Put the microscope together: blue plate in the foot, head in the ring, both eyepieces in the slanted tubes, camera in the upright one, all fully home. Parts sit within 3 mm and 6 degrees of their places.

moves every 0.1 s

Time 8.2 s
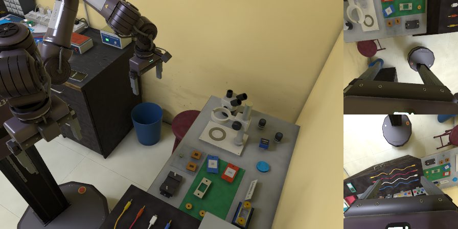C545 R441627342500600500565500576110e362572351 L485658441500600500435500424110e423583485

R498500500 L498499500
B501501502
B505505509
B510510518
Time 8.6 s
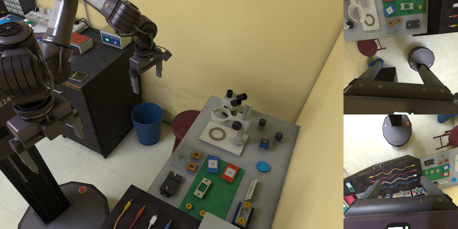C545 R443627343500600500563500577110e364572351 L485658443500600500437500423110e423583486

B516515528
B520519536
B525523544
B528528551
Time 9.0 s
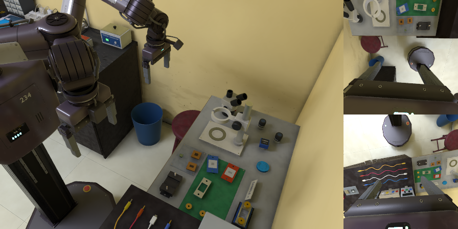C545 R464627356500600500554500584110e382573354 L494658460500600500446500416110e427583494

B531532558
B534535563
B537537569
B539540573
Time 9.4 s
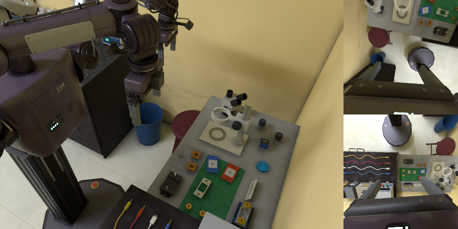C545 R494627383500600500536500593110e413572363 L503658491500600500465500406110e430583510

B540542576
B542544578
B542544580
B542544580
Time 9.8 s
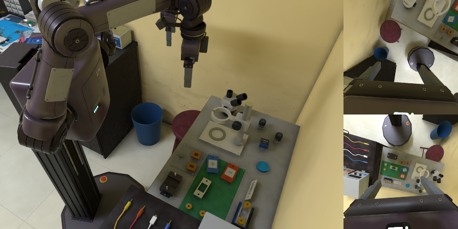C545 R520627417500600500515500599110e449572383 L506658524500600500485500401110e429583529

B542543579
B541542576
B539541573
B537539570
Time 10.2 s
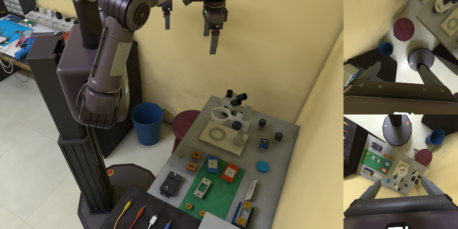C545 R541627465500600500488500599110e478572411 L499658565500600500512500401110e424583548

B535535565
B532532559
B528529553
B524525546
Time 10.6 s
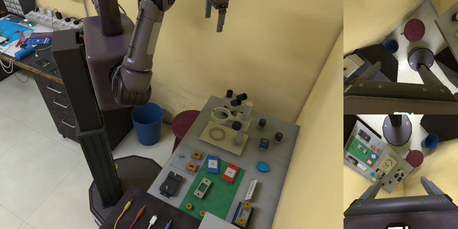C545 R547627501500600500471500596110e496572436 L488658591500600500529500404110e417583561

R498499497 B521520538
B517515529
B512510520
B506505511
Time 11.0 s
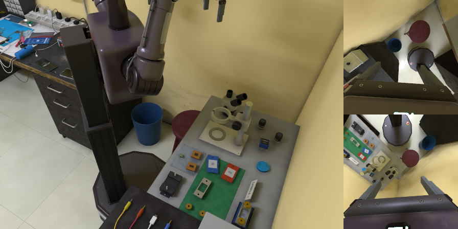C545 R548627516500600499464500593110e503572450 L482658602500600500536500407110e413583568

hold
hold
hold
hold
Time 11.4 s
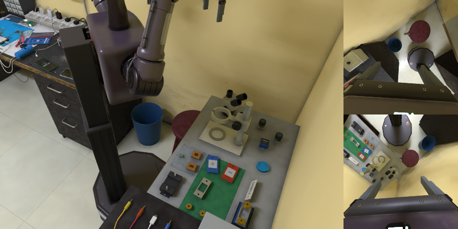C545 R548626516500600500463500593110e503572451 L481658601500600500537500407110e413583568

hold
hold
hold
hold
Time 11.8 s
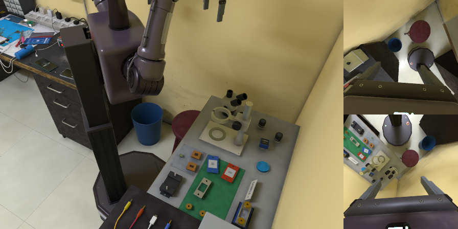C545 R548627517500600500463500593110e503572452 L481658602500600500537500407110e413583568

R501503493
R504508488
R508516481500498499500e519498476
R513522474500495498500e524498466
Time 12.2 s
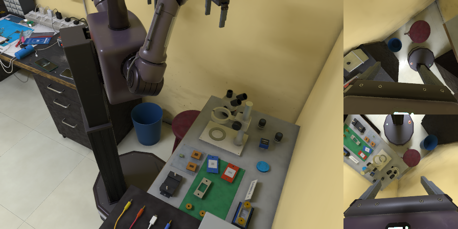C545 R551632511501600499461501592110e509572445 L481658602500600500537500407110e413583568

R517528465501490497500
R520532459501485495500
R522535457501477493500
R523535457501471491460e521512451
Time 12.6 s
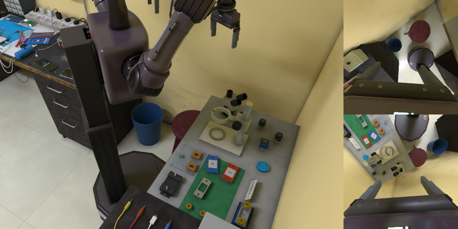C545 R559645496508600502441503581110e521573424 L481658602500600500537500407110e413583568

R524535457501467489460e522519448
R524534458500465487460e522527446
R524534458500465486500e520534445
R524534458499464486500e517541444
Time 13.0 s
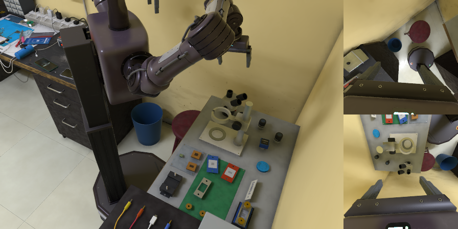C545 R572663476525596513408519534096e530585399 L481658602500600500537500407110e413583568

R524534458498465485465e512547445
R523535458497466484500e505552447
R523536459494468483500e498555450
R522538460492469482500e492561455
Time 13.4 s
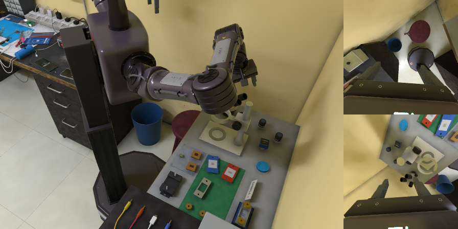C545 R582679458538590523411542484068e532608375 L481658602500600500537500407110e413583568

R522540461490472481500e487565461 L499500500
R522541462489475481500e479559467
R521542463486477481500e474548473
R520544463483478481500e471537480
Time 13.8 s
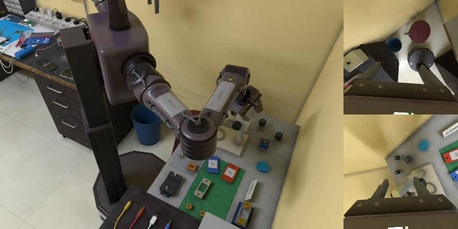C545 R592698441553581524439557445068e523634360 L481658602500600500537500407110e413583568

R519546465480480481500
R519547468479482481500
R518548470476482481500
R517549472474482481500
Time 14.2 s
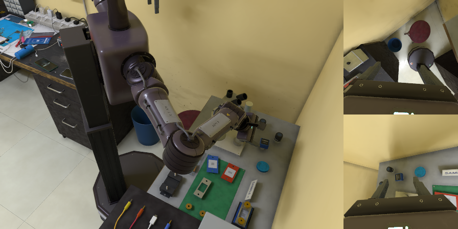C545 R600719428569571515474544414068e514643355 L481658602500600500537500407110e413583568

R516548475473483482500
R515546479472483483500e528503514 Le502500501
R513543485475484485500e532511519
R512545489477484486500e533520522
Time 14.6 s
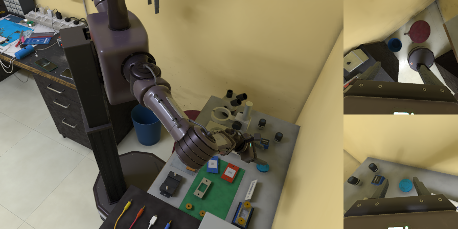C545 R606739419580559508502510401068e523644359 L481658602500600500537500407110e413583568

R509535495485489491500e525521519
R506521501494495496500e515516513
R503510502498498498500e507510507
R501503501e503505503
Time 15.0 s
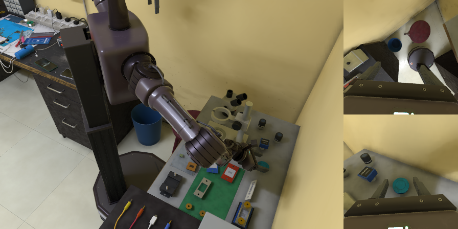C545 R609748418583555508510500400068e530651365 L481658602500600500537500407110e413583568

Re501502501
hold
R499500501
hold
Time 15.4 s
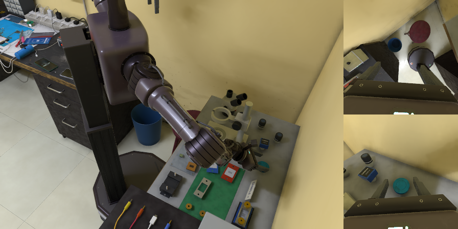C545 R609748418583555508510500400068e530651365 L481658602500600500537500407110e413583568

hold
hold
R499499499
R498498499
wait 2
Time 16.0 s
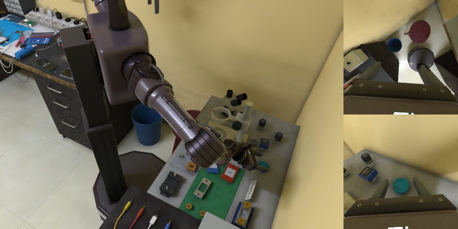C545 R608748418583555508510500400068e529651365 L481658602500600500537500407110e413583568

hold
R502506501
R504513502500500499500
R505515502
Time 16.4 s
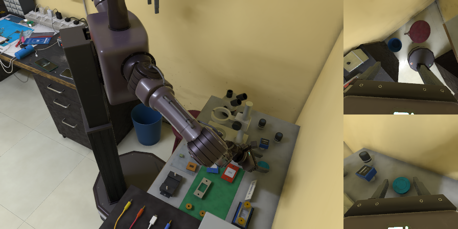C545 R610752419584554508510500400068e531653367 L481658602500600500537500407110e413583568

R505513501500500500460
R502507500500500500460
R500502500500500500460
R499499500
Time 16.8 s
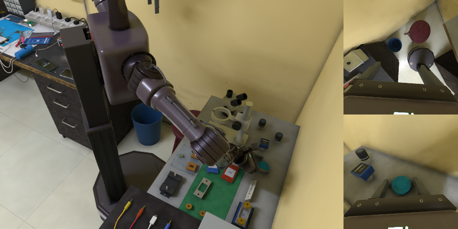C545 R611755419584554508510500400064e534655369 L481658602500600500537500407110e413583568

hold
R499499500500500500460
R500498500500500499490
R499494500500500499490
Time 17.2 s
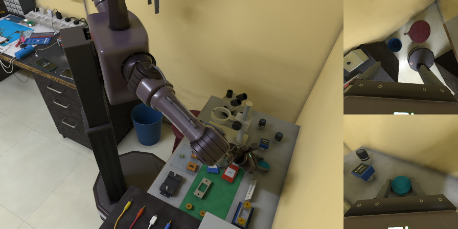C545 R611754419584554508510500400053e533655369 L481658602500600500537500407110e413583568

R498489500500500500490
R497479500500499501500
R492471502500495501500
R477469508500485502500
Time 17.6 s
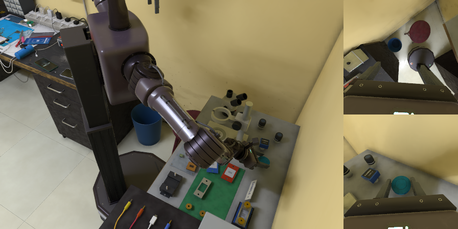C545 R610746419583555511513500401053e529650364 L481658602500600500537500407110e413583568

R461473514500474503500
R450482519500468501500
R445492523501466499500
R444502526500465500500
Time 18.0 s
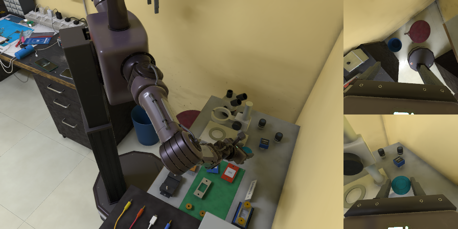C545 R590738427570556545554500416053e512643354 L481658602500600500537500407110e413583568

R445509530499464500500
R447514534500464500500
R451516536500465500500
R462514536501470500500
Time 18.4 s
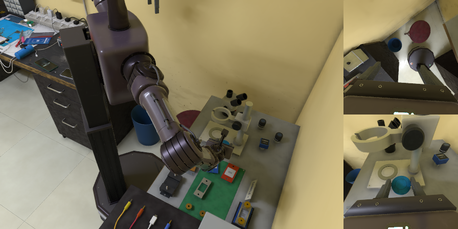C545 R565744444533556576592499460053e513643354 L481658602500600500537500407110e413583569

R475512534502478499500
R487508526502487499500
R496504518501495500500
R499501509
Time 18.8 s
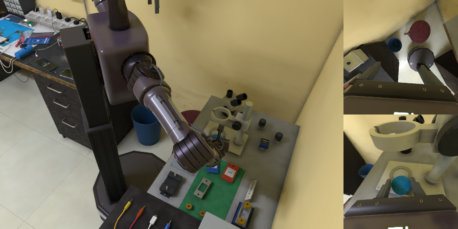C545 R561747454520554582597500476053e521648359 L481658602500600500537500407110e413583568

R499499503
hold
hold
R500500500
hold
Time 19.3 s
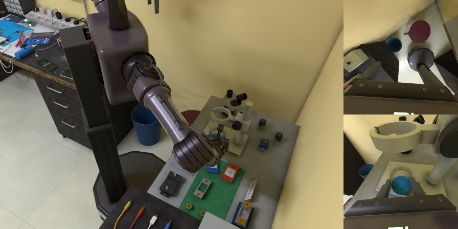C545 R561747454521554581597500476053e521648359 L481658602500600500537500407110e413583568

R499500501
R501499507
R503499514
R504500517500499500500
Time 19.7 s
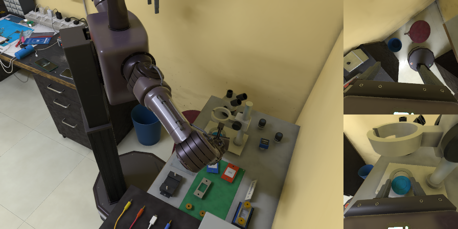C545 R562747458521554581597500476053e523649360 L481658602500600500537500407110e413583568

R504501517
R503501513
R501501509
R501501506
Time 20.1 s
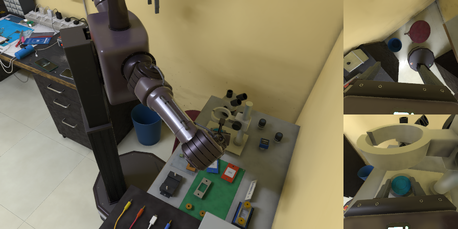C545 R563748464520554582597500477053e527651363 L481658602500600500537500407110e413583568

R500501505
R500502504
R501503504
R500504502
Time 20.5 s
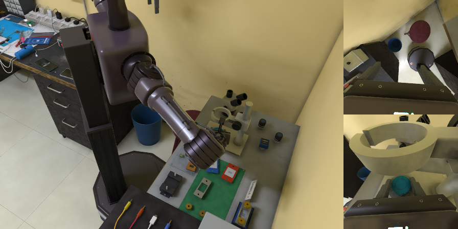C545 R564749466520554582597500477053e529653365 L481658602500600500537500407110e413583568

R499505500
R499505499
R499504500
R499502500
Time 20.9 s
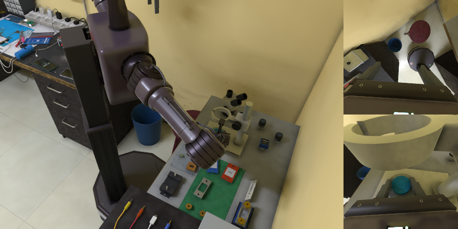C545 R564751466520554582597500477053e530654366 L481658602500600500537500407110e413583568

hold
hold
R499501499500500500520
hold
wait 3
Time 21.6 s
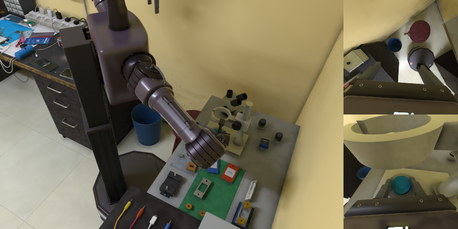C545 R564751466520554582597500477061e530654366 L481658602500600500537500407110e413583568

R500500500
hold
hold
R499497498
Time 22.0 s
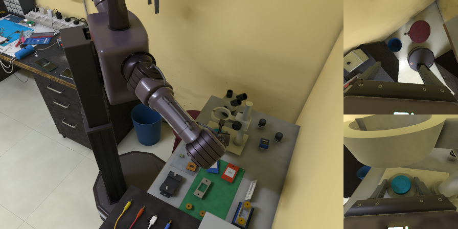C545 R564752466520554582597500477073e530654366 L481658602500600500537500407110e413583568

R498494494
R495490487
R493485480
R487477475
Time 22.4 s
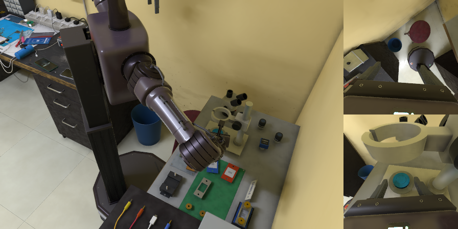C545 R562747461520554582597500476073e525650362 L481658602500600500537500407110e413583568

R480467471
R477459472498499499537
R477454477494496497500
R484451487489490495500e450479486
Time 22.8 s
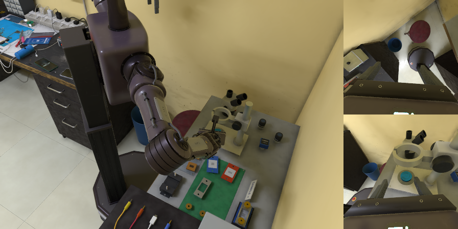C545 R552728448518559579598495481073e504638351 L481658602500600500537500407110e413583568

R494450500484483494500e474492495
R505455514482478493500e510505501
R515462526483477494500
R523469536485478494500
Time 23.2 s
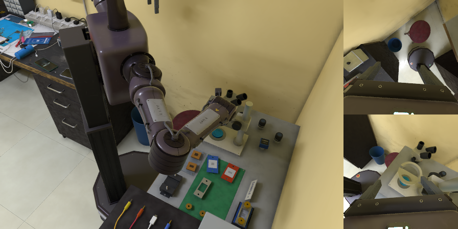C545 R556709456502576565598485515110e505638352 L481658602500600500537500407110e414583569

R526477542485480494500
R526484545484483493500
R526488547483485491500e574497562
R525494547482486491500
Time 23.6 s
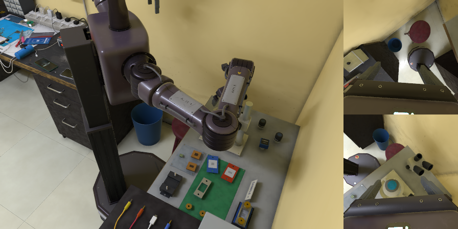C545 R568703476497590544588481543110e539641372 L482658602500600500537500407110e413583568

R524500548481486492500e555478583
R523506547480486493500e541466589
R524512543479487493500e527471595
R520517538481487495500e513481591
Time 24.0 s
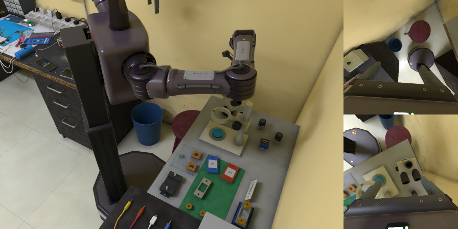C545 R578706493500598518577489563110e558630411 L481658602500600500537500407110e413583568

R514522532485488498500e501485580
R510522522490491499500e495490562
R506519511495494499500e495497537
R502514504e496497520
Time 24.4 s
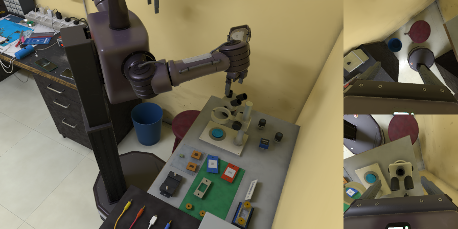C545 R583716505500600500567500574110e557625437 L481658602500600500537500407110e413583568

R500507500500499500500e497496510
R499501499
R499500499
hold
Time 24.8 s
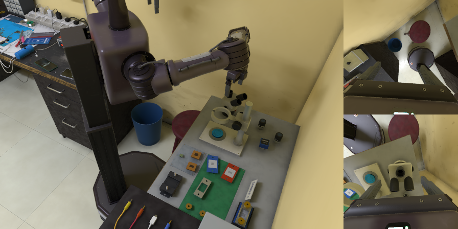C545 R583717505500600500566500575110e556624439 L481658602500600500537500407110e413583568

hold
hold
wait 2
R499499497
hold
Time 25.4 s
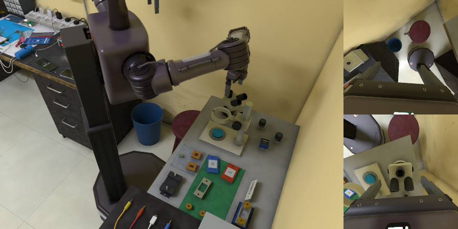C545 R583717505500600500566500575110e556624439 L481658602500600500537500407110e413583568

R500499498
hold
hold
R499506499
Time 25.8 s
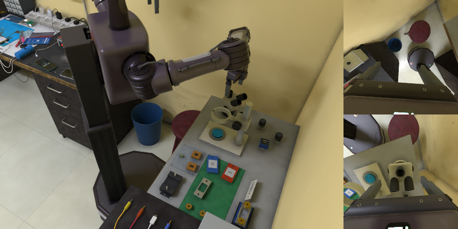C545 R583717504500600500566499575110e556624438 L481658602500600500537500407110e413583568

R499512499
R500518499500501501500
R500521499
R499523498
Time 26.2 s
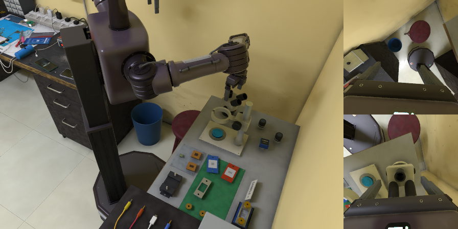C545 R584726505499600500567500574110e557628440 L481658602500600500537500407110e413583568

R499521498
R499518499
R499516499
R499513498500500500500
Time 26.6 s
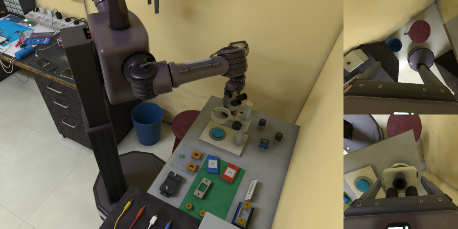C545 R584733505499600500567500574110e557633442 L481658602500600500537500407110e413583568

R499510498500500500460
R499504499500500500460
R499500499500500500460
R499499499
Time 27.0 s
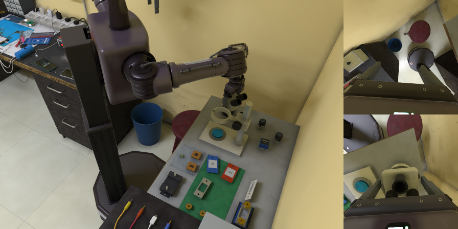C545 R583736504499600500567501574103e557634442 L481658602500600500537500407110e413583568

hold
R499499499500500500460
R499500499500500500460
R499500499500500500490
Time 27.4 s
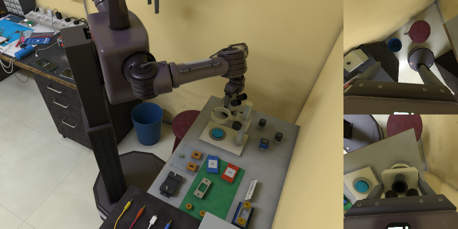C545 R583736505499600500567501574085e557634442 L481658602500600500537500407110e413583568

R499499499500500500490
R499494498501500500490
R499487498
R500474498500502499500
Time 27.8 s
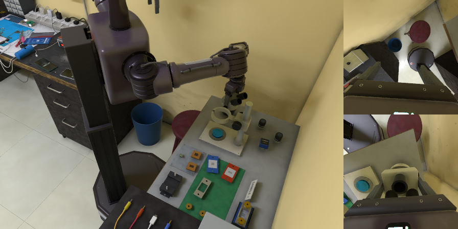C545 R583733504499600500567501574085e557633441 L482658602500600500537500407110e413583568

R497463495500507499500
R494452488500518500500
R491447482500528500500e499473478
R490449478500534500500e494463478
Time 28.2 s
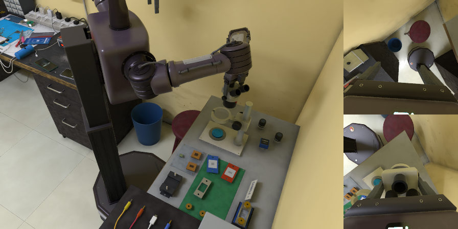C545 R581716500500600500584500554085e557623433 L481658602500600500537500407110e413583568

R488455476499537500500e490461479
R487460474499539500500e489465479
R486463474499539500500e489472477
R486467474499538500500e488476477
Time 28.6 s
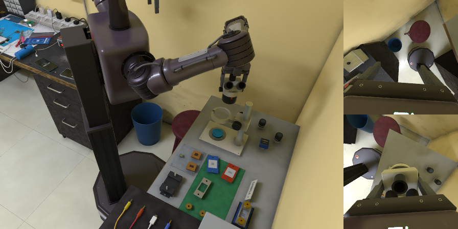C545 R575697488499600499600501492085e553608422 L481658602500600500537500407110e413583568

R486471474499538499500e486476479
R487475474499538499500e488482479
R487480476499538500500e488485480
R488484479500538500500e490490482
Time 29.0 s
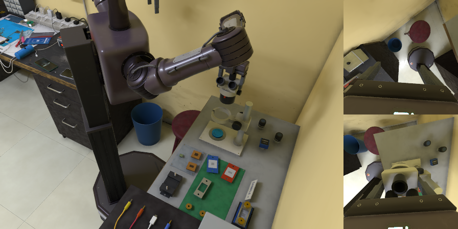C545 R570688478499600498579500438085e547600412 L481658602500600500537500407110e413583568

R490487481500538499500e490490483
R491491482500538499500e492494485
R491494484500538499500e496501485
R492497487500538500500e499505487
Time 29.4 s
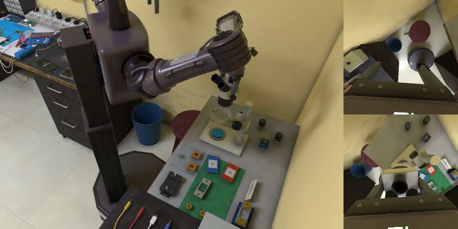C545 R566685471499600499531499405085e544598403 L481658602500600500537500407110e413583568

R494499489501538500500e496500490
R495501490501538500500e496499491
R494503491500537500500e499504491
R494506491500533500500e502508492
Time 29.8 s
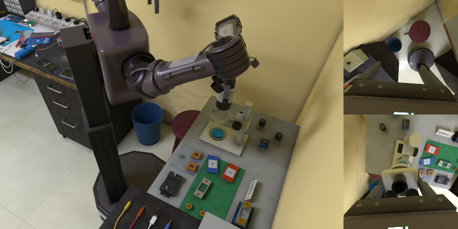C545 R564687467499600500475499403085e543599398 L481658602500600500537500407110e413583568

R495509492500528500500e503509493
R497511494500519500500e503507497
R497512496500510500500
R498506498500504500500
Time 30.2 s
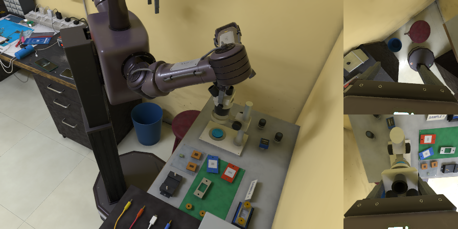C545 R563692465499600500452500412085e544603396 L481658602500600500537500407110e413583568

R498501499500501500500
R499499499
hold
hold
R499500499500501499500
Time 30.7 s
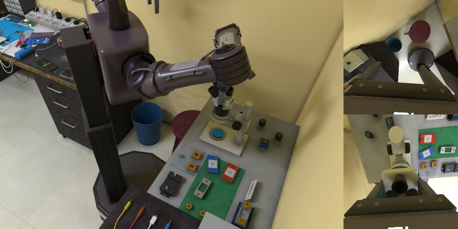C545 R563694465499600500452499412085e544604396 L481658602500600500537500407110e413583568

R499503499500501498500
R498505498
R498505498
R499506499
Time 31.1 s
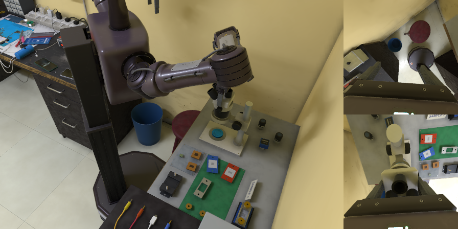C545 R563697465501600500451500413085e545605396 L481658602500600500537500407110e413583568

R500507500
R500510499
R499513499
R499515499
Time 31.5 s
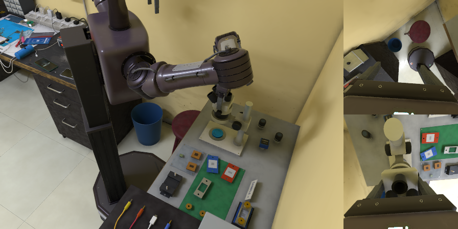C545 R563702465500600500451500413085e547607396 L481658602500600500537500407110e413583568

R499515499
R499511499
R499508499e503503504
R499506499e502501503
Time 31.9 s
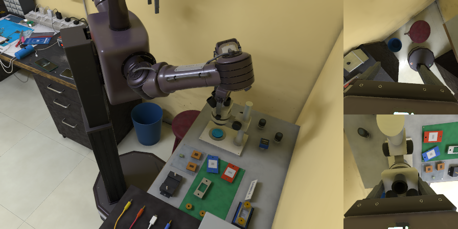C545 R563709465501600500451500413085e548610398 L481658602500600500537500407110e413583568

R499504499e502502503
Re501500502
hold
R499501499500500499500
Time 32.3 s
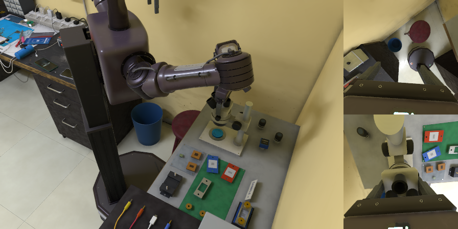C545 R563709465501600500451501413085e549610398 L481658602500600500537500407110e413583568

hold
hold
R499503499500500499525
hold
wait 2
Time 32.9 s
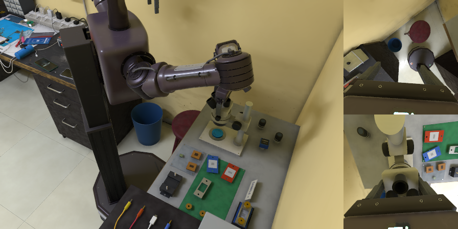C545 R563709465501600500451501413087e549610398 L481658602500600500537500407110e413583568

hold
hold
R499498498
R499494499
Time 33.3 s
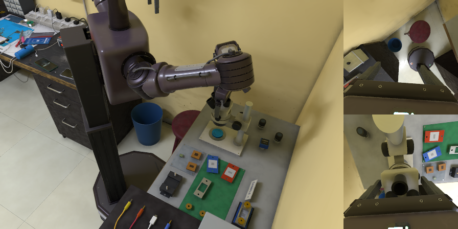C545 R563710465501600500451501413110e549610398 L481658602500600500537500407110e413583568

R499488499
R499479499
R501472498
R509467495502495499500e489488490
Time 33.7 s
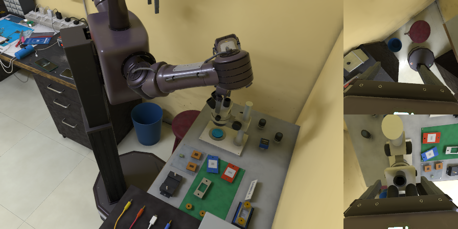C545 R563702464502600500451501413110e546607396 L481658602500600500537500407110e413583568

R519467490504488497460e486490482
R533476484505480496460e488498480
R545488479505474497460e492504483
R552500480505473496500e499510489
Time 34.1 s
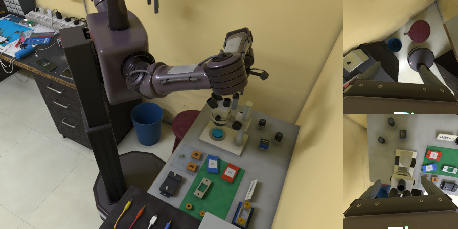C545 R574692460505600507472508404110e541606388 L481658602500600500537500407110e413583568

R554509484506473493500e505519491
R552519488507473487460e506531486
R551526491508473482468e504543480
R549531493509475477500e498540478
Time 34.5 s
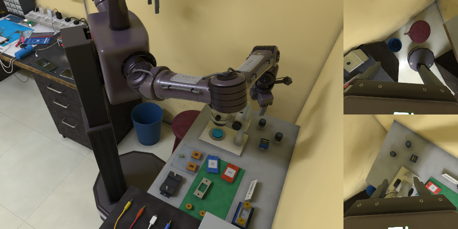C545 R598697454513597520515518403070e543618381 L482658602500600500537500407110e413583568

R547534495510476475500e494533480
R543537498510478474500e495533485
R540541499509480473500e497531490
R536543500507482474500e503529499
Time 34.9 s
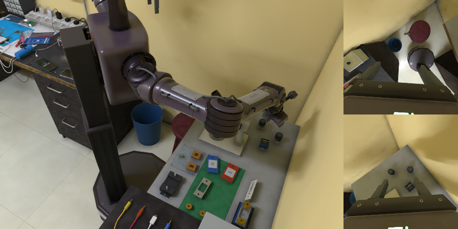C545 R621716452538582544558516420070e541632375 L481658602500600500537500407110e413584568

R531543501505484477500e508529507 Le502499502
R523541502503488482500e511530513
R516536503501492488500
R510526504501496493500
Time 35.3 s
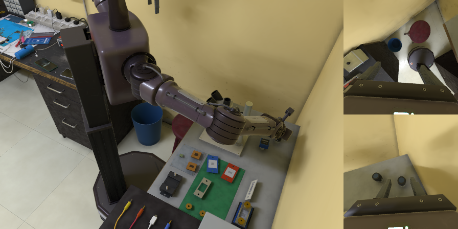C545 R632734452548568555575501434052e545644379 L481658602500600500537500407110e413584568

R505517505
R501509504
R499503502500500499500
hold
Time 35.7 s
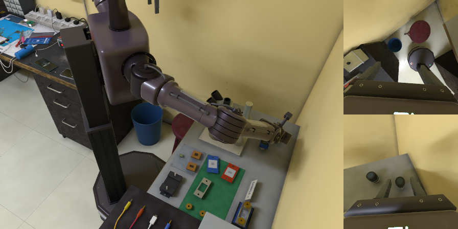C545 R634739453549566556576499434052e547647382 L481658602500600500537500407110e413584568

R499499500
hold
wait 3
R499499501
hold
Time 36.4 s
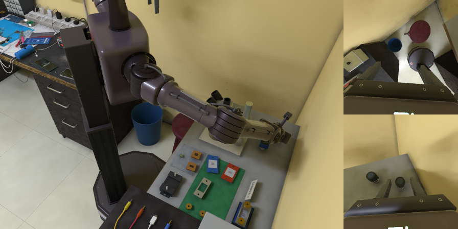C545 R634739453549566556576499434052e547647382 L481658602500600500537500407110e413584568

hold
R499499500
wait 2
R499504502
R500510504501499501500
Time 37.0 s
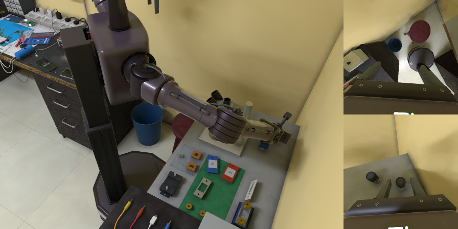C545 R634740454549566556576499434052e547648383 L481658602500600500537500407110e413584568

R501516506
R503518507
R503515506
R502510503500500500460
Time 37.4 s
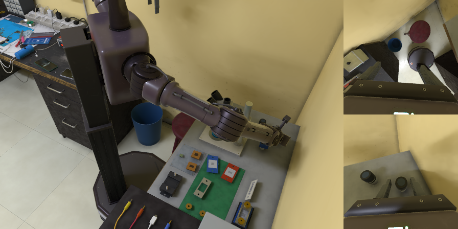C545 R636748457548566557576501435052e550653388 L482658602500600500537500407110e413584568

R500505501500500500460
R499501500500500500460
hold
R499499500500500500461
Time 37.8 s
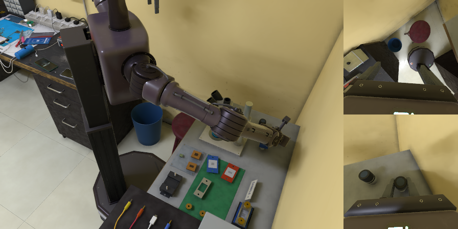C545 R636749457548567557576501435032e550654389 L481658602500600500537500407110e413584568

R499499500
R499498500
R499493499
R499487499
R498477501498499499500
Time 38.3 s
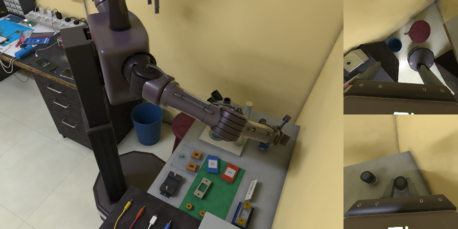C545 R636746457548567557576501435032e550652388 L481658602500600500537500407110e413584568

R495468503496497499500
R487459508491492500500
R479453513485486500500
R472451516481481502500
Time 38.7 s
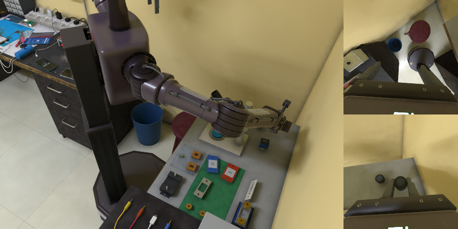C545 R632732460544572554582494442032e548640384 L481658602500600500537500407110e413584568

R466453515480477505500
R461455516481475507500
R457458514482474509500
R454460513484473509500
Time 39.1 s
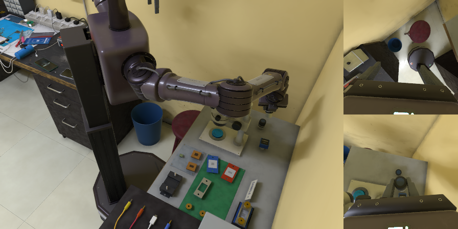C545 R615710467517590541598489482032e549624389 L481658602500600500537500407110e413584568

R452461513486473509500
R450463512488474508500
R449465511489474507500
R447468510491474506500
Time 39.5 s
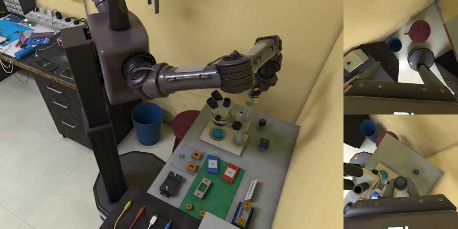C545 R596695472496596527598499518032e549610398 L481658602500600500537500407110e413584568

R446470510492475504500
R445473509493475501500
R444476508494475499500e489474512
R443481506494475497500e488476510
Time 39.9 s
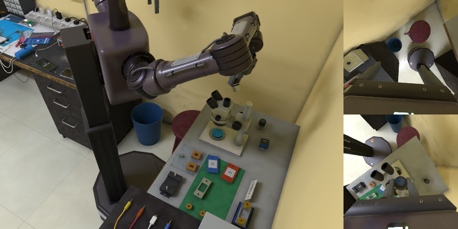C545 R570682476486598510582506557032e544599403 L481658602500600500537500407110e413583568

R442487503494475496500e488480509
R442497497493473496500
R445506492492471498500
R457517487493473502500
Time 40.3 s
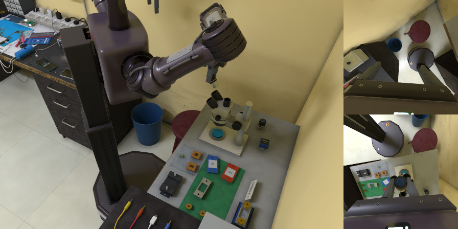C545 R545680476491599494553509584032e540592407 L481658602500600500537500407110e413584568

R471524483494477505500
R486522485496486505500
R497516490498494503500
R501509494
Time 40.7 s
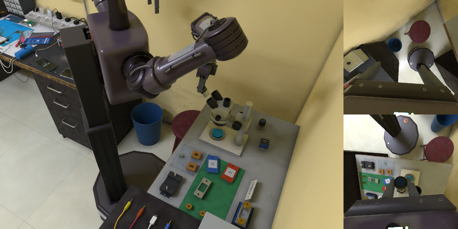C545 R538689470487598485531518593032e542593410 L481658602500600500537500407110e413583568

R500502497500499500500
R499500498
hold
hold
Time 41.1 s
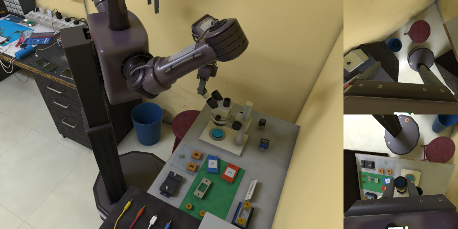C545 R538690470488598485530518594032e542594410 L481658602500600500537500407110e413584568

hold
hold
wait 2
R500499498
hold
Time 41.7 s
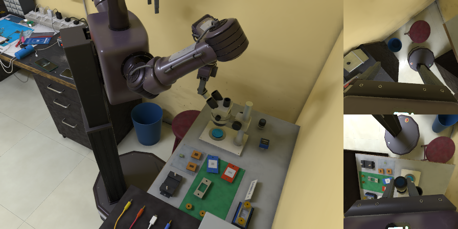C545 R538690470488598485530518594032e542594409 L481658602500600500537500407110e413584568

R499500498
R499500498
hold
R500500498
R501502498500501501500
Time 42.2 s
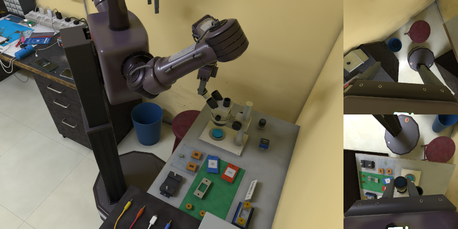C545 R538690469487598485530518594032e542594409 L481658602500600500537500407110e413584568

R502504497
R503504496
R503504497
R503504497
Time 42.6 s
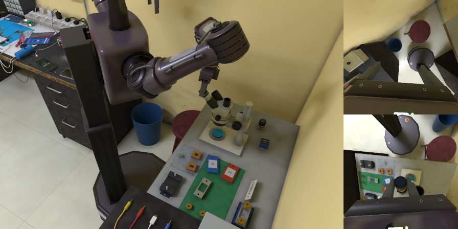C545 R540693468486598485531518593032e543595409 L481658602500600500537500407110e413584568

R504504496
R505505496
R505507495
R505507495
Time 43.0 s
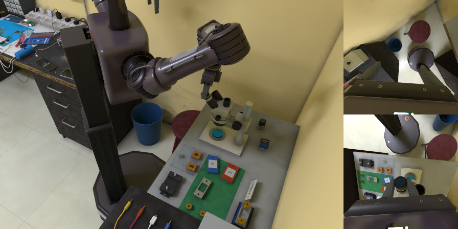C545 R542695467487598485531518593032e544596409 L481658602500600500537500407110e413584568

R505506495
R504505495e501500501
R502504496e500499502
hold
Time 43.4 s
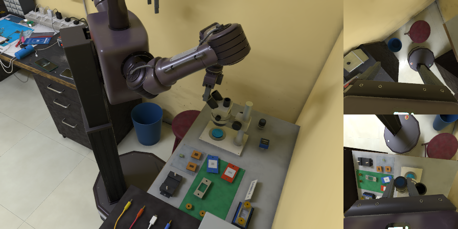C545 R544697466487598485531518593032e544596408 L481658602500600500537500407110e413583568

hold
hold
R500501498500500501517
hold
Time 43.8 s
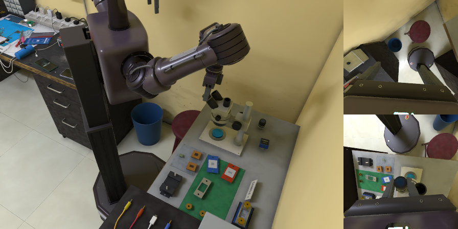C545 R544697466487598485530518593032e544596408 L481658602500600500537500407110e413583569

hold
hold
hold
hold
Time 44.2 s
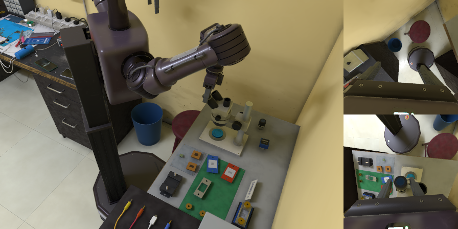C545 R544697466486598485531519593049e544597408 L481658602500600500537500407110e413583568

hold
R497494501
R496488502
R496479505500502499500
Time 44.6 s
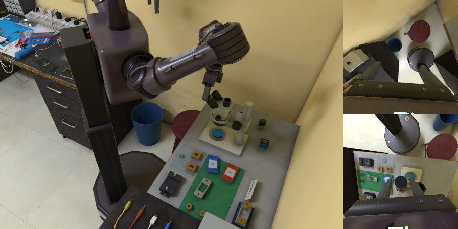C545 R544695467486598485531519593049e543596408 L481658602500600500537500407110e413583568

R498472509501505499504
R514471515501515498500
R532477519501526497500
R545493516502531497500
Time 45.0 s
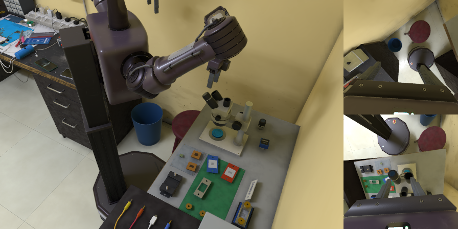C545 R550683473487599489552516584053e542593410 L481658602500600500537500407110e413583568

R551510511502531498500
R552522507502529497500
R551529504503526495500
R548534501503522495500e514521507
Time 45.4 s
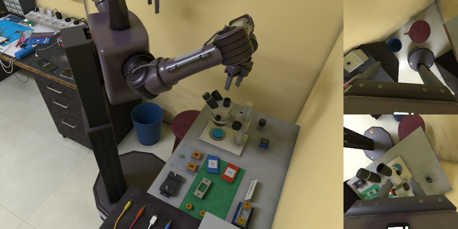C545 R576693478489599500586510550053e548601414 L481658602500600500537500407110e413583568

R547536499503520495500
R546538500503518495500e517533507
R546540499503516496500e517537508
R545541497503515497500e515540509
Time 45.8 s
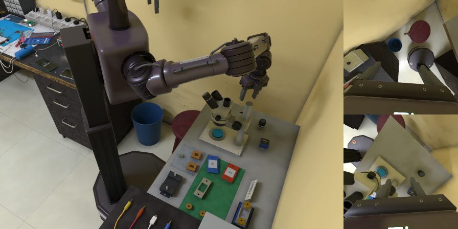C545 R596710478494600506597504526053e555613418 L481658602500600500537500407110e413583568

R543542497503513497500e512539513
R540543496503511497500
R538542496502509498500
R532540497502506499500
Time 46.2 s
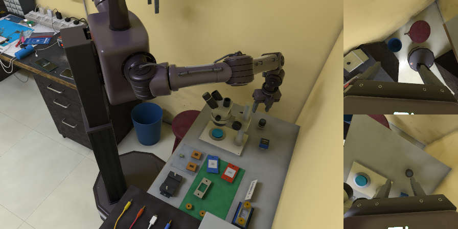C545 R614729477498600509600502509053e559629425 L481658602500600500537500407110e413584568

R525536498501503499500e502538528
R516527498e499531522 Le504498501
R507518498501501499500
R503509499
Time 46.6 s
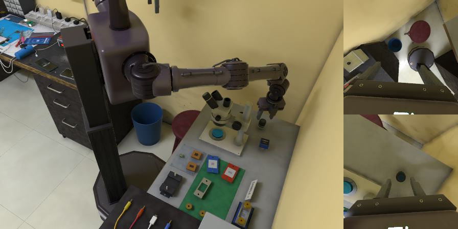C545 R620740476498599511600501507053e559641434 L481658602500600500537500407110e413583568

hold
hold
hold
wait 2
R498505500
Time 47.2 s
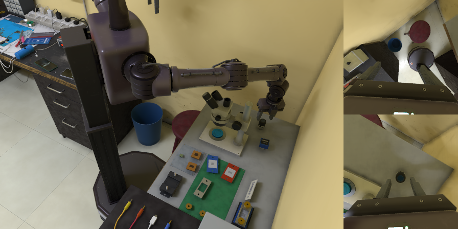C545 R621740477499599511600501507053e559642434 L481658602500600500537500407110e413583568

R498511501500499499500
R497516501
R498517500
R499516499
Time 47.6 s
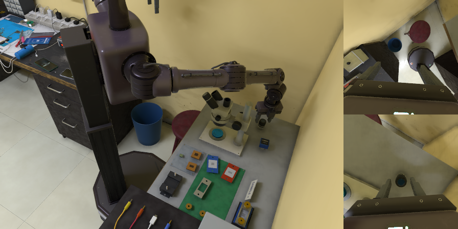C545 R620747478499599511600500508053e558646437 L481658602500600500537500407110e413583568

R499511499500500500460
R498505500500500500460
R498500499500500500460
hold
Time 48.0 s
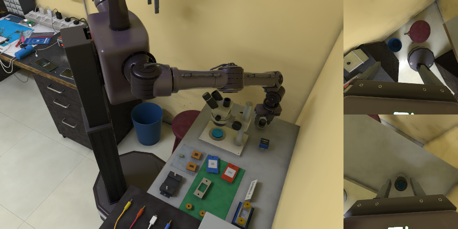C545 R620750478499599510600500508053e558649439 L481658602500600500537500407110e413583568

R499499498
R499500498500500500460
R498500499500500500490
R498500499500500500490
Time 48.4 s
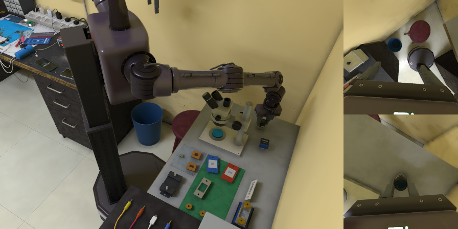C545 R620750478499599510600500508032e557649439 L481658602500600500537500407110e413583568

R498499499500500500490
R498494498
R498487498
R495478500500500499500
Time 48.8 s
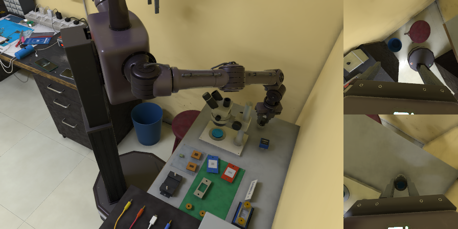C545 R620747478499599510600500508032e558647438 L481658602500600500537500407110e413583568

R489471502
R477463506499499498500e504476474
R465458509497497496500e502474469
R460457511496496494500
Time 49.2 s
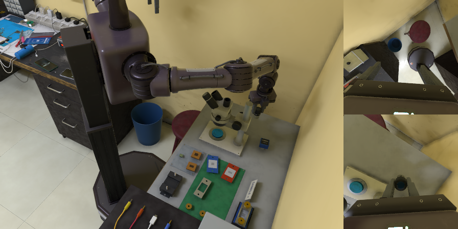C545 R609730481505600507599495511032e560635425 L481658602500600500537500407110e413583568

R458459511495496494500e497470488
R456462511493496494500e495469497
R455463510492496493500e494470505
R455464509491495492500e490462514
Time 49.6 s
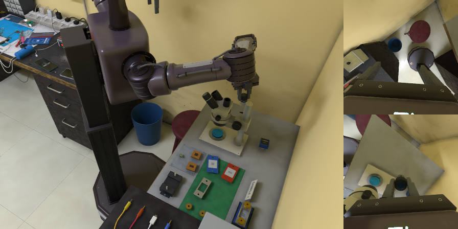C545 R590713487516599498597485518032e557622421 L481658602500600500537500407110e413583568

R454464508491495492500e485455523
R453464506490495492500e480453528
R453464505490495492500e471450534
R453466503489494492500e463450537
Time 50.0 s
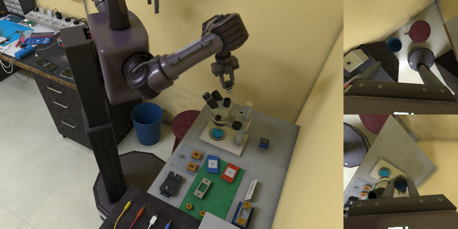C545 R572699490528595487593477528032e548600432 L481658602500600500537500407110e413583568

R451467500488493491500e453451538
R450469497488491489500e446455535
R451475492489489488500e446464529
R463489484489487488500e460479523
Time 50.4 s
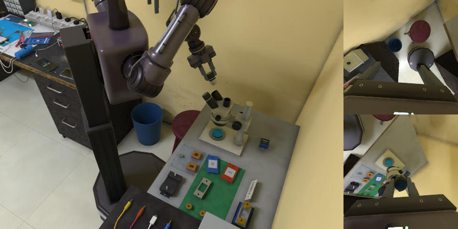C545 R549685488549584476581467548032e526581446 L481658602500600500537500407110e413583568

R478503479490487489500e476493521
R493511483493492493500
R504512488496497497500
R505508493
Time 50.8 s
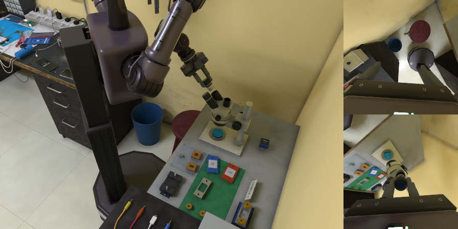C545 R547689481559576473573465559032e520580453 L481658602500600500537500407110e413583568

R501503497
hold
hold
hold
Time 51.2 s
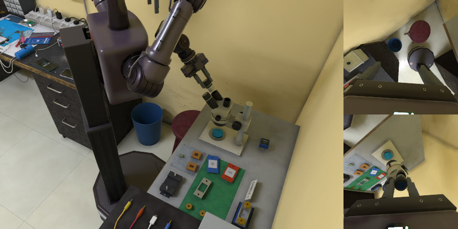C545 R547690481559577474573465559032e520580453 L481658602500600500537500407110e413583568

R500500499
hold
hold
R501501498
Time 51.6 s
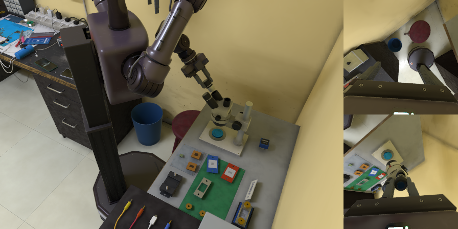C545 R547690481559577474573465559032e520580453 L481658602500600500537500407110e413583568

R502503497
R503504497
R503504497
R502503497
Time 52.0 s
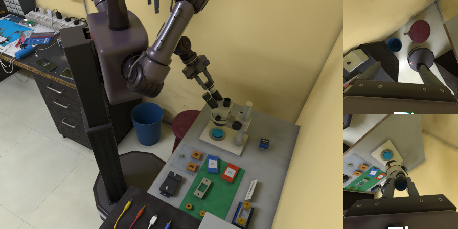C545 R549692480559577474573465559032e521581454 L481658602500600500537500407110e413583568

R502503497
R502503496
R503503497
R504504497
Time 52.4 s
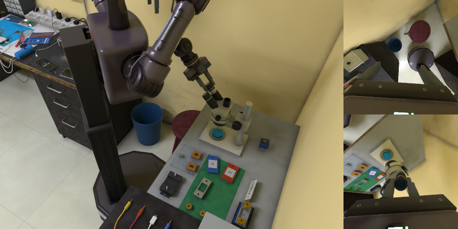C545 R550693480559577474573465559032e522582454 L481658602500600500537500407110e413583568

R504505496
R504505496
R504505496
R504504496
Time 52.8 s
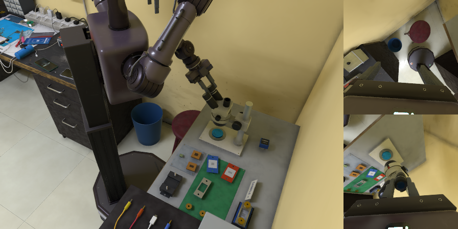C545 R552696478559577474573465559032e524583454 L481658602500600500537500407110e413583568

R503504497
R501502497
hold
hold
hold
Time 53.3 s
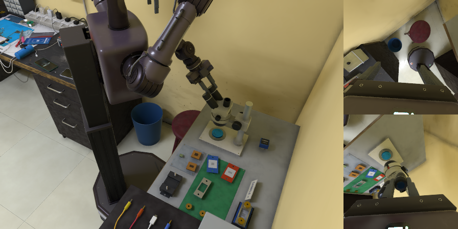C545 R553696478559577474573464559032e525584454 L481658602500600500537500407110e413583568

R501501498500499500517
hold
hold
hold
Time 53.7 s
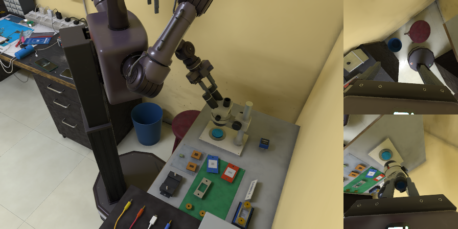C545 R553696478559577474572465559032e524584454 L481658602500600500537500407110e413583568

hold
hold
R497497499
R493493501
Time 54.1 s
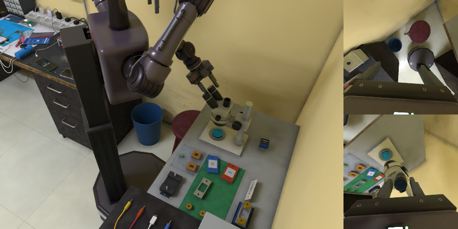C545 R552696478559577474572465559049e524584454 L481658602500600500537500407110e413583568

R490486504501501500500
R487478507
R496473508505506504500
R513469507510515509500
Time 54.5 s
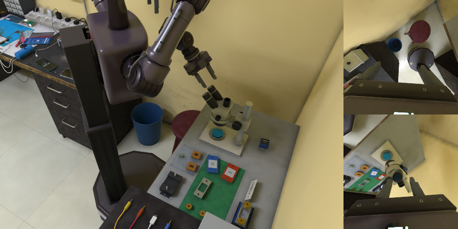C545 R550686482554580474578465552049e522579449 L481658602500600500537500407110e413583568

R531476503513522513512
R544492497512525515500
R550506492510523514500e527516481
R551515488509520511500e525519488
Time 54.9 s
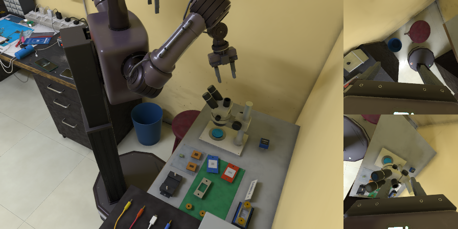C545 R570684481525593475596478515060e532582434 L482658602500600500537500407110e413583568

R548521485508516507500e528525489
R546526483507513505500e532532486
R545529480507511503500e532537482
R543531478507509502500e529540479
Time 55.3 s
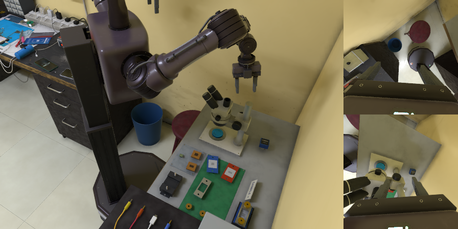C545 R591696473513597482599485494061e545595427 L481658602500600500537500407110e413583568

R541534477508508502500e524539479
R538535476508507502500e520539479
R533537474507507501500e518543479
R529539472507507502500e514544479
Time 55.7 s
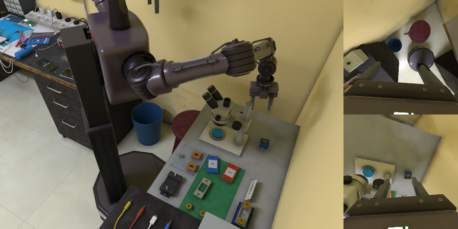C545 R607713462508599491598491481061e555613417 L481658602500600500537500407110e413583568

R524541470507507503500e510542482
R519543469506508503500e507539486
R513542471505508503500e505536492
R507538476504506503500e503529495
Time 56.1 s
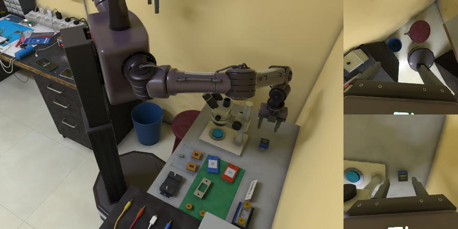C545 R615732449501600499595498469061e558630410 L481658602500600500537500407110e413583568

R501531483502504503500
R499522491
R499513496500501500500
R499505499
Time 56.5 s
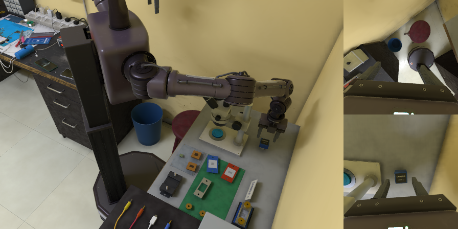C545 R615740446499600500594501466061e558637410 L481658602500600500537500407110e413583568

R499501499
hold
hold
L499499499
R499499500
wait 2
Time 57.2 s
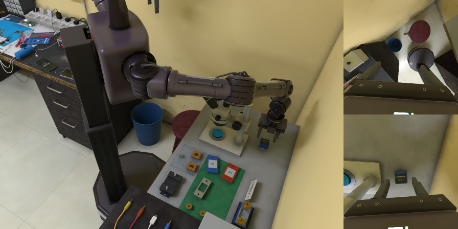C545 R615741446499600500594501466061e558637410 L481658602500600500537500407110e413583568

R499499500
hold
R499499500
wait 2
R498504498501500500500
R498510498
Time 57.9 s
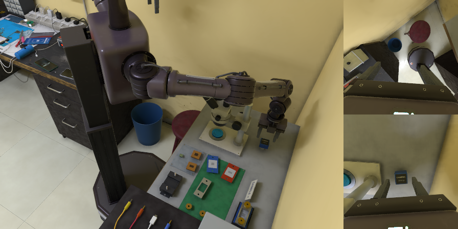C545 R615741446499600501594501466061e558638410 L481658602500600500537500407110e413583568

R499516498
R499518499
R498515499
R499510500500501499460
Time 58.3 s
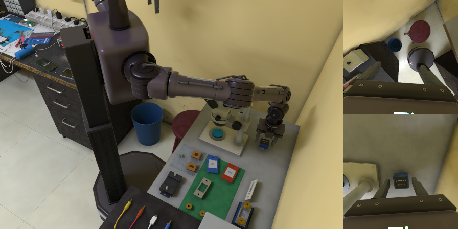C545 R615749445499600501594501466061e559642412 L481658602500600500537500407110e413583568

R499505500500501499460
R499501499500500500460
hold
R499499499500500500460
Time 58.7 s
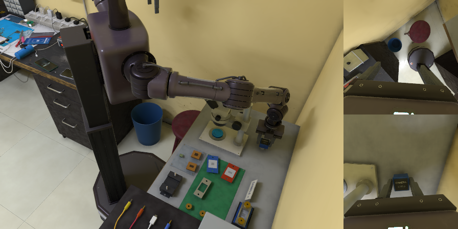C545 R615750446499600501594501465045e559643412 L481658602500600500537500407110e413583568

R499499499500500500460
R499498499
R499493499
R499486500
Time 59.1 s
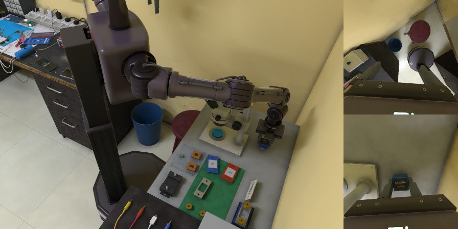C545 R615749445499600501594501465040e559642412 L481658602500600500537500407110e413583568

R499475501501502500500
R498464502501505500500
R495452504501513499500
R492444508501521499500
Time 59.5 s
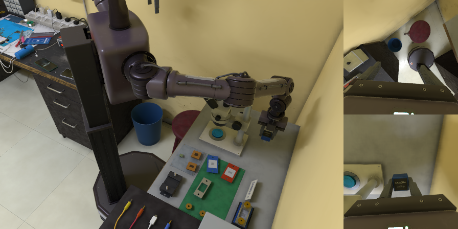C545 R614734447500600502590500456040e557634406 L481658602500600500537500407110e413583568

R489440510503527498500
R486440512505530497500
R483441511506532497500e487475479
R480442511507533497500e485470482
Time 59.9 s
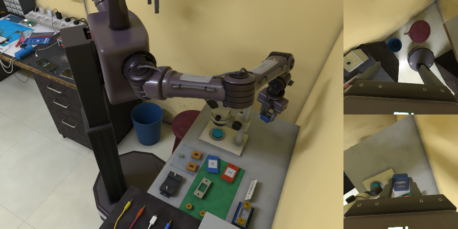C545 R609708452507599507562501421040e552624396 L481658602500600500537500407110e413583568

R476444512507533498500e484467486
R472446512506534500500e484467491
R465451512504534503500e484465499
R458458513502533507500e483462506
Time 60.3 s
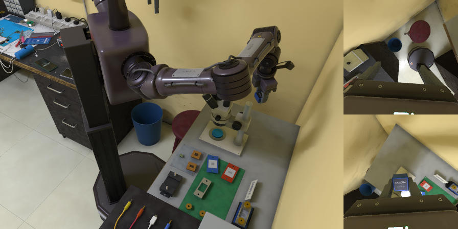C545 R597684457513599511515509402040e544609390 L481658602500600500537500407110e413583568

R450470512498532510500e485463513
R444484509495532512500e488470516
R448501506495530510500e494484510
R457514504497526506500e497492505
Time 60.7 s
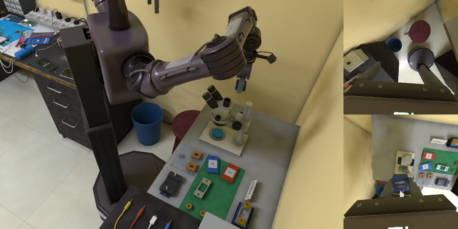C545 R574676462502600502467503406040e539597394 L481658602500600500537500407110e413583568

R472519502499516503500e500498502
R486517499500507502500e503503501
R495511499500503501500
R499505499
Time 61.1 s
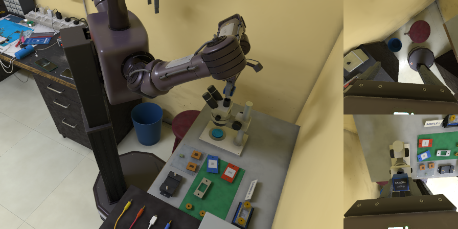C545 R567684462499600501452500412040e539597394 L481658602500600500537500407110e413583568

hold
hold
hold
hold
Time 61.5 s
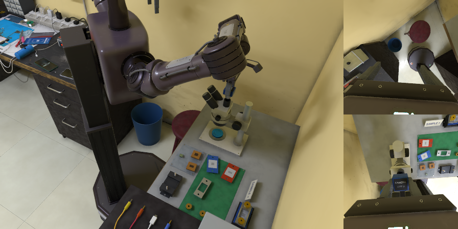C545 R567684462499600501452500412040e539597394 L481658602500600500537500407110e413583568

R499499499
hold
hold
R499500498
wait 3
R499501499500500499500
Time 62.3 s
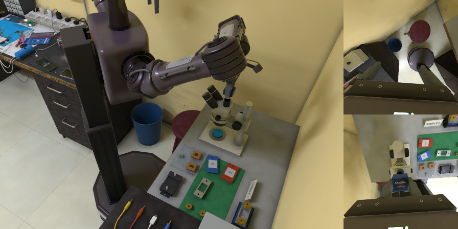C545 R567684462499600501452500412040e539597394 L481658602500600500537500407110e413583568

R499504499
R499505499500500499500
R500505499
R500506499500500499500
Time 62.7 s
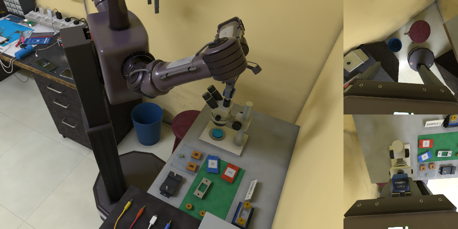C545 R567686462501600501452501412040e540598394 L481658602500600500537500407110e413583568

R499506499
R499506499
R499507499
R499509498
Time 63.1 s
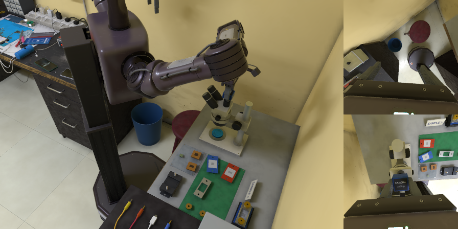C545 R567689462501600501452501412040e541599394 L481658602500600500537500407110e413583568

R499509498
R499508498
R499507498
hold
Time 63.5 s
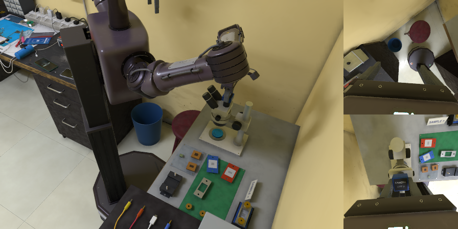C545 R567693462501600501452501412040e542601394 L481658602500600500537500407110e413583568

hold
hold
R500503498499500500516
hold
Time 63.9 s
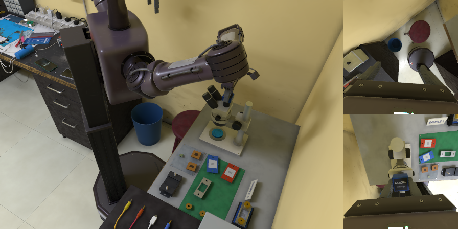C545 R567693462501600500452501412040e542601395 L481658602500600500537500407110e413583568

R499503498500500500500
hold
R500501499
hold
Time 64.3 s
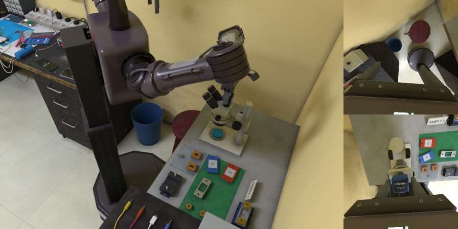C545 R567694462501600500452501412056e542601395 L482658602500600500537500407110e413583568

R499498499
R499493499
R499488499
R499478499
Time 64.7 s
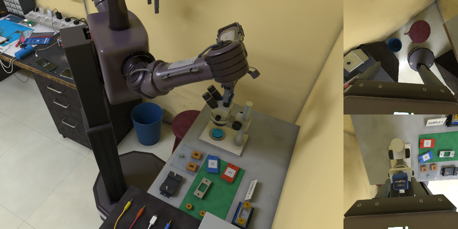C545 R566690462501600500452501412056e541600394 L481658602500600500537500407110e413583568

R499469499e490487500
R499465499e488484501
R498465499
R499471499
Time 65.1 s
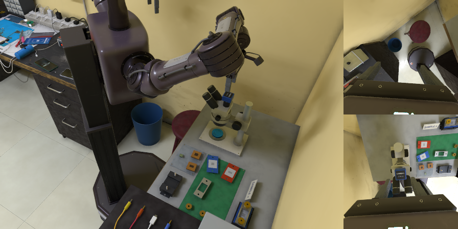C545 R566675462502600500452501412056e537594394 L481658602500600500537500407110e413583568

R499481499e492489504
R500490499e493489505
R500495499e495492504
hold
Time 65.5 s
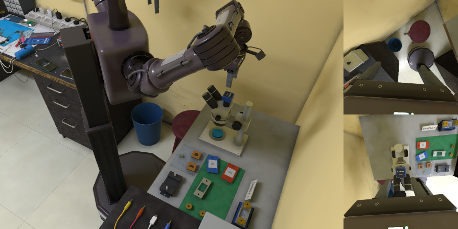C545 R567671462501600500452501412056e533590395 L481658602500600500537500407110e413583568

hold
hold
hold
hold
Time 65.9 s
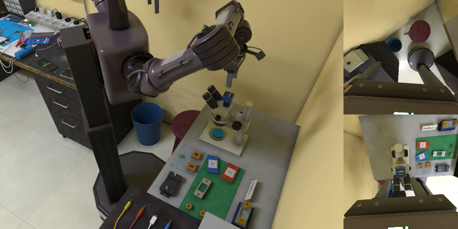C545 R566671462501600500452501412056e533590395 L481658602500600500537500407110e413583568

hold
hold
hold
hold
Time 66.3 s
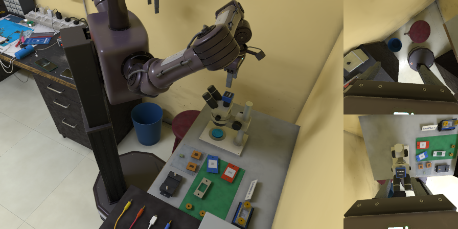C545 R566671462501600500452501412056e533590395 L481658602500600500537500407110e413583568

done
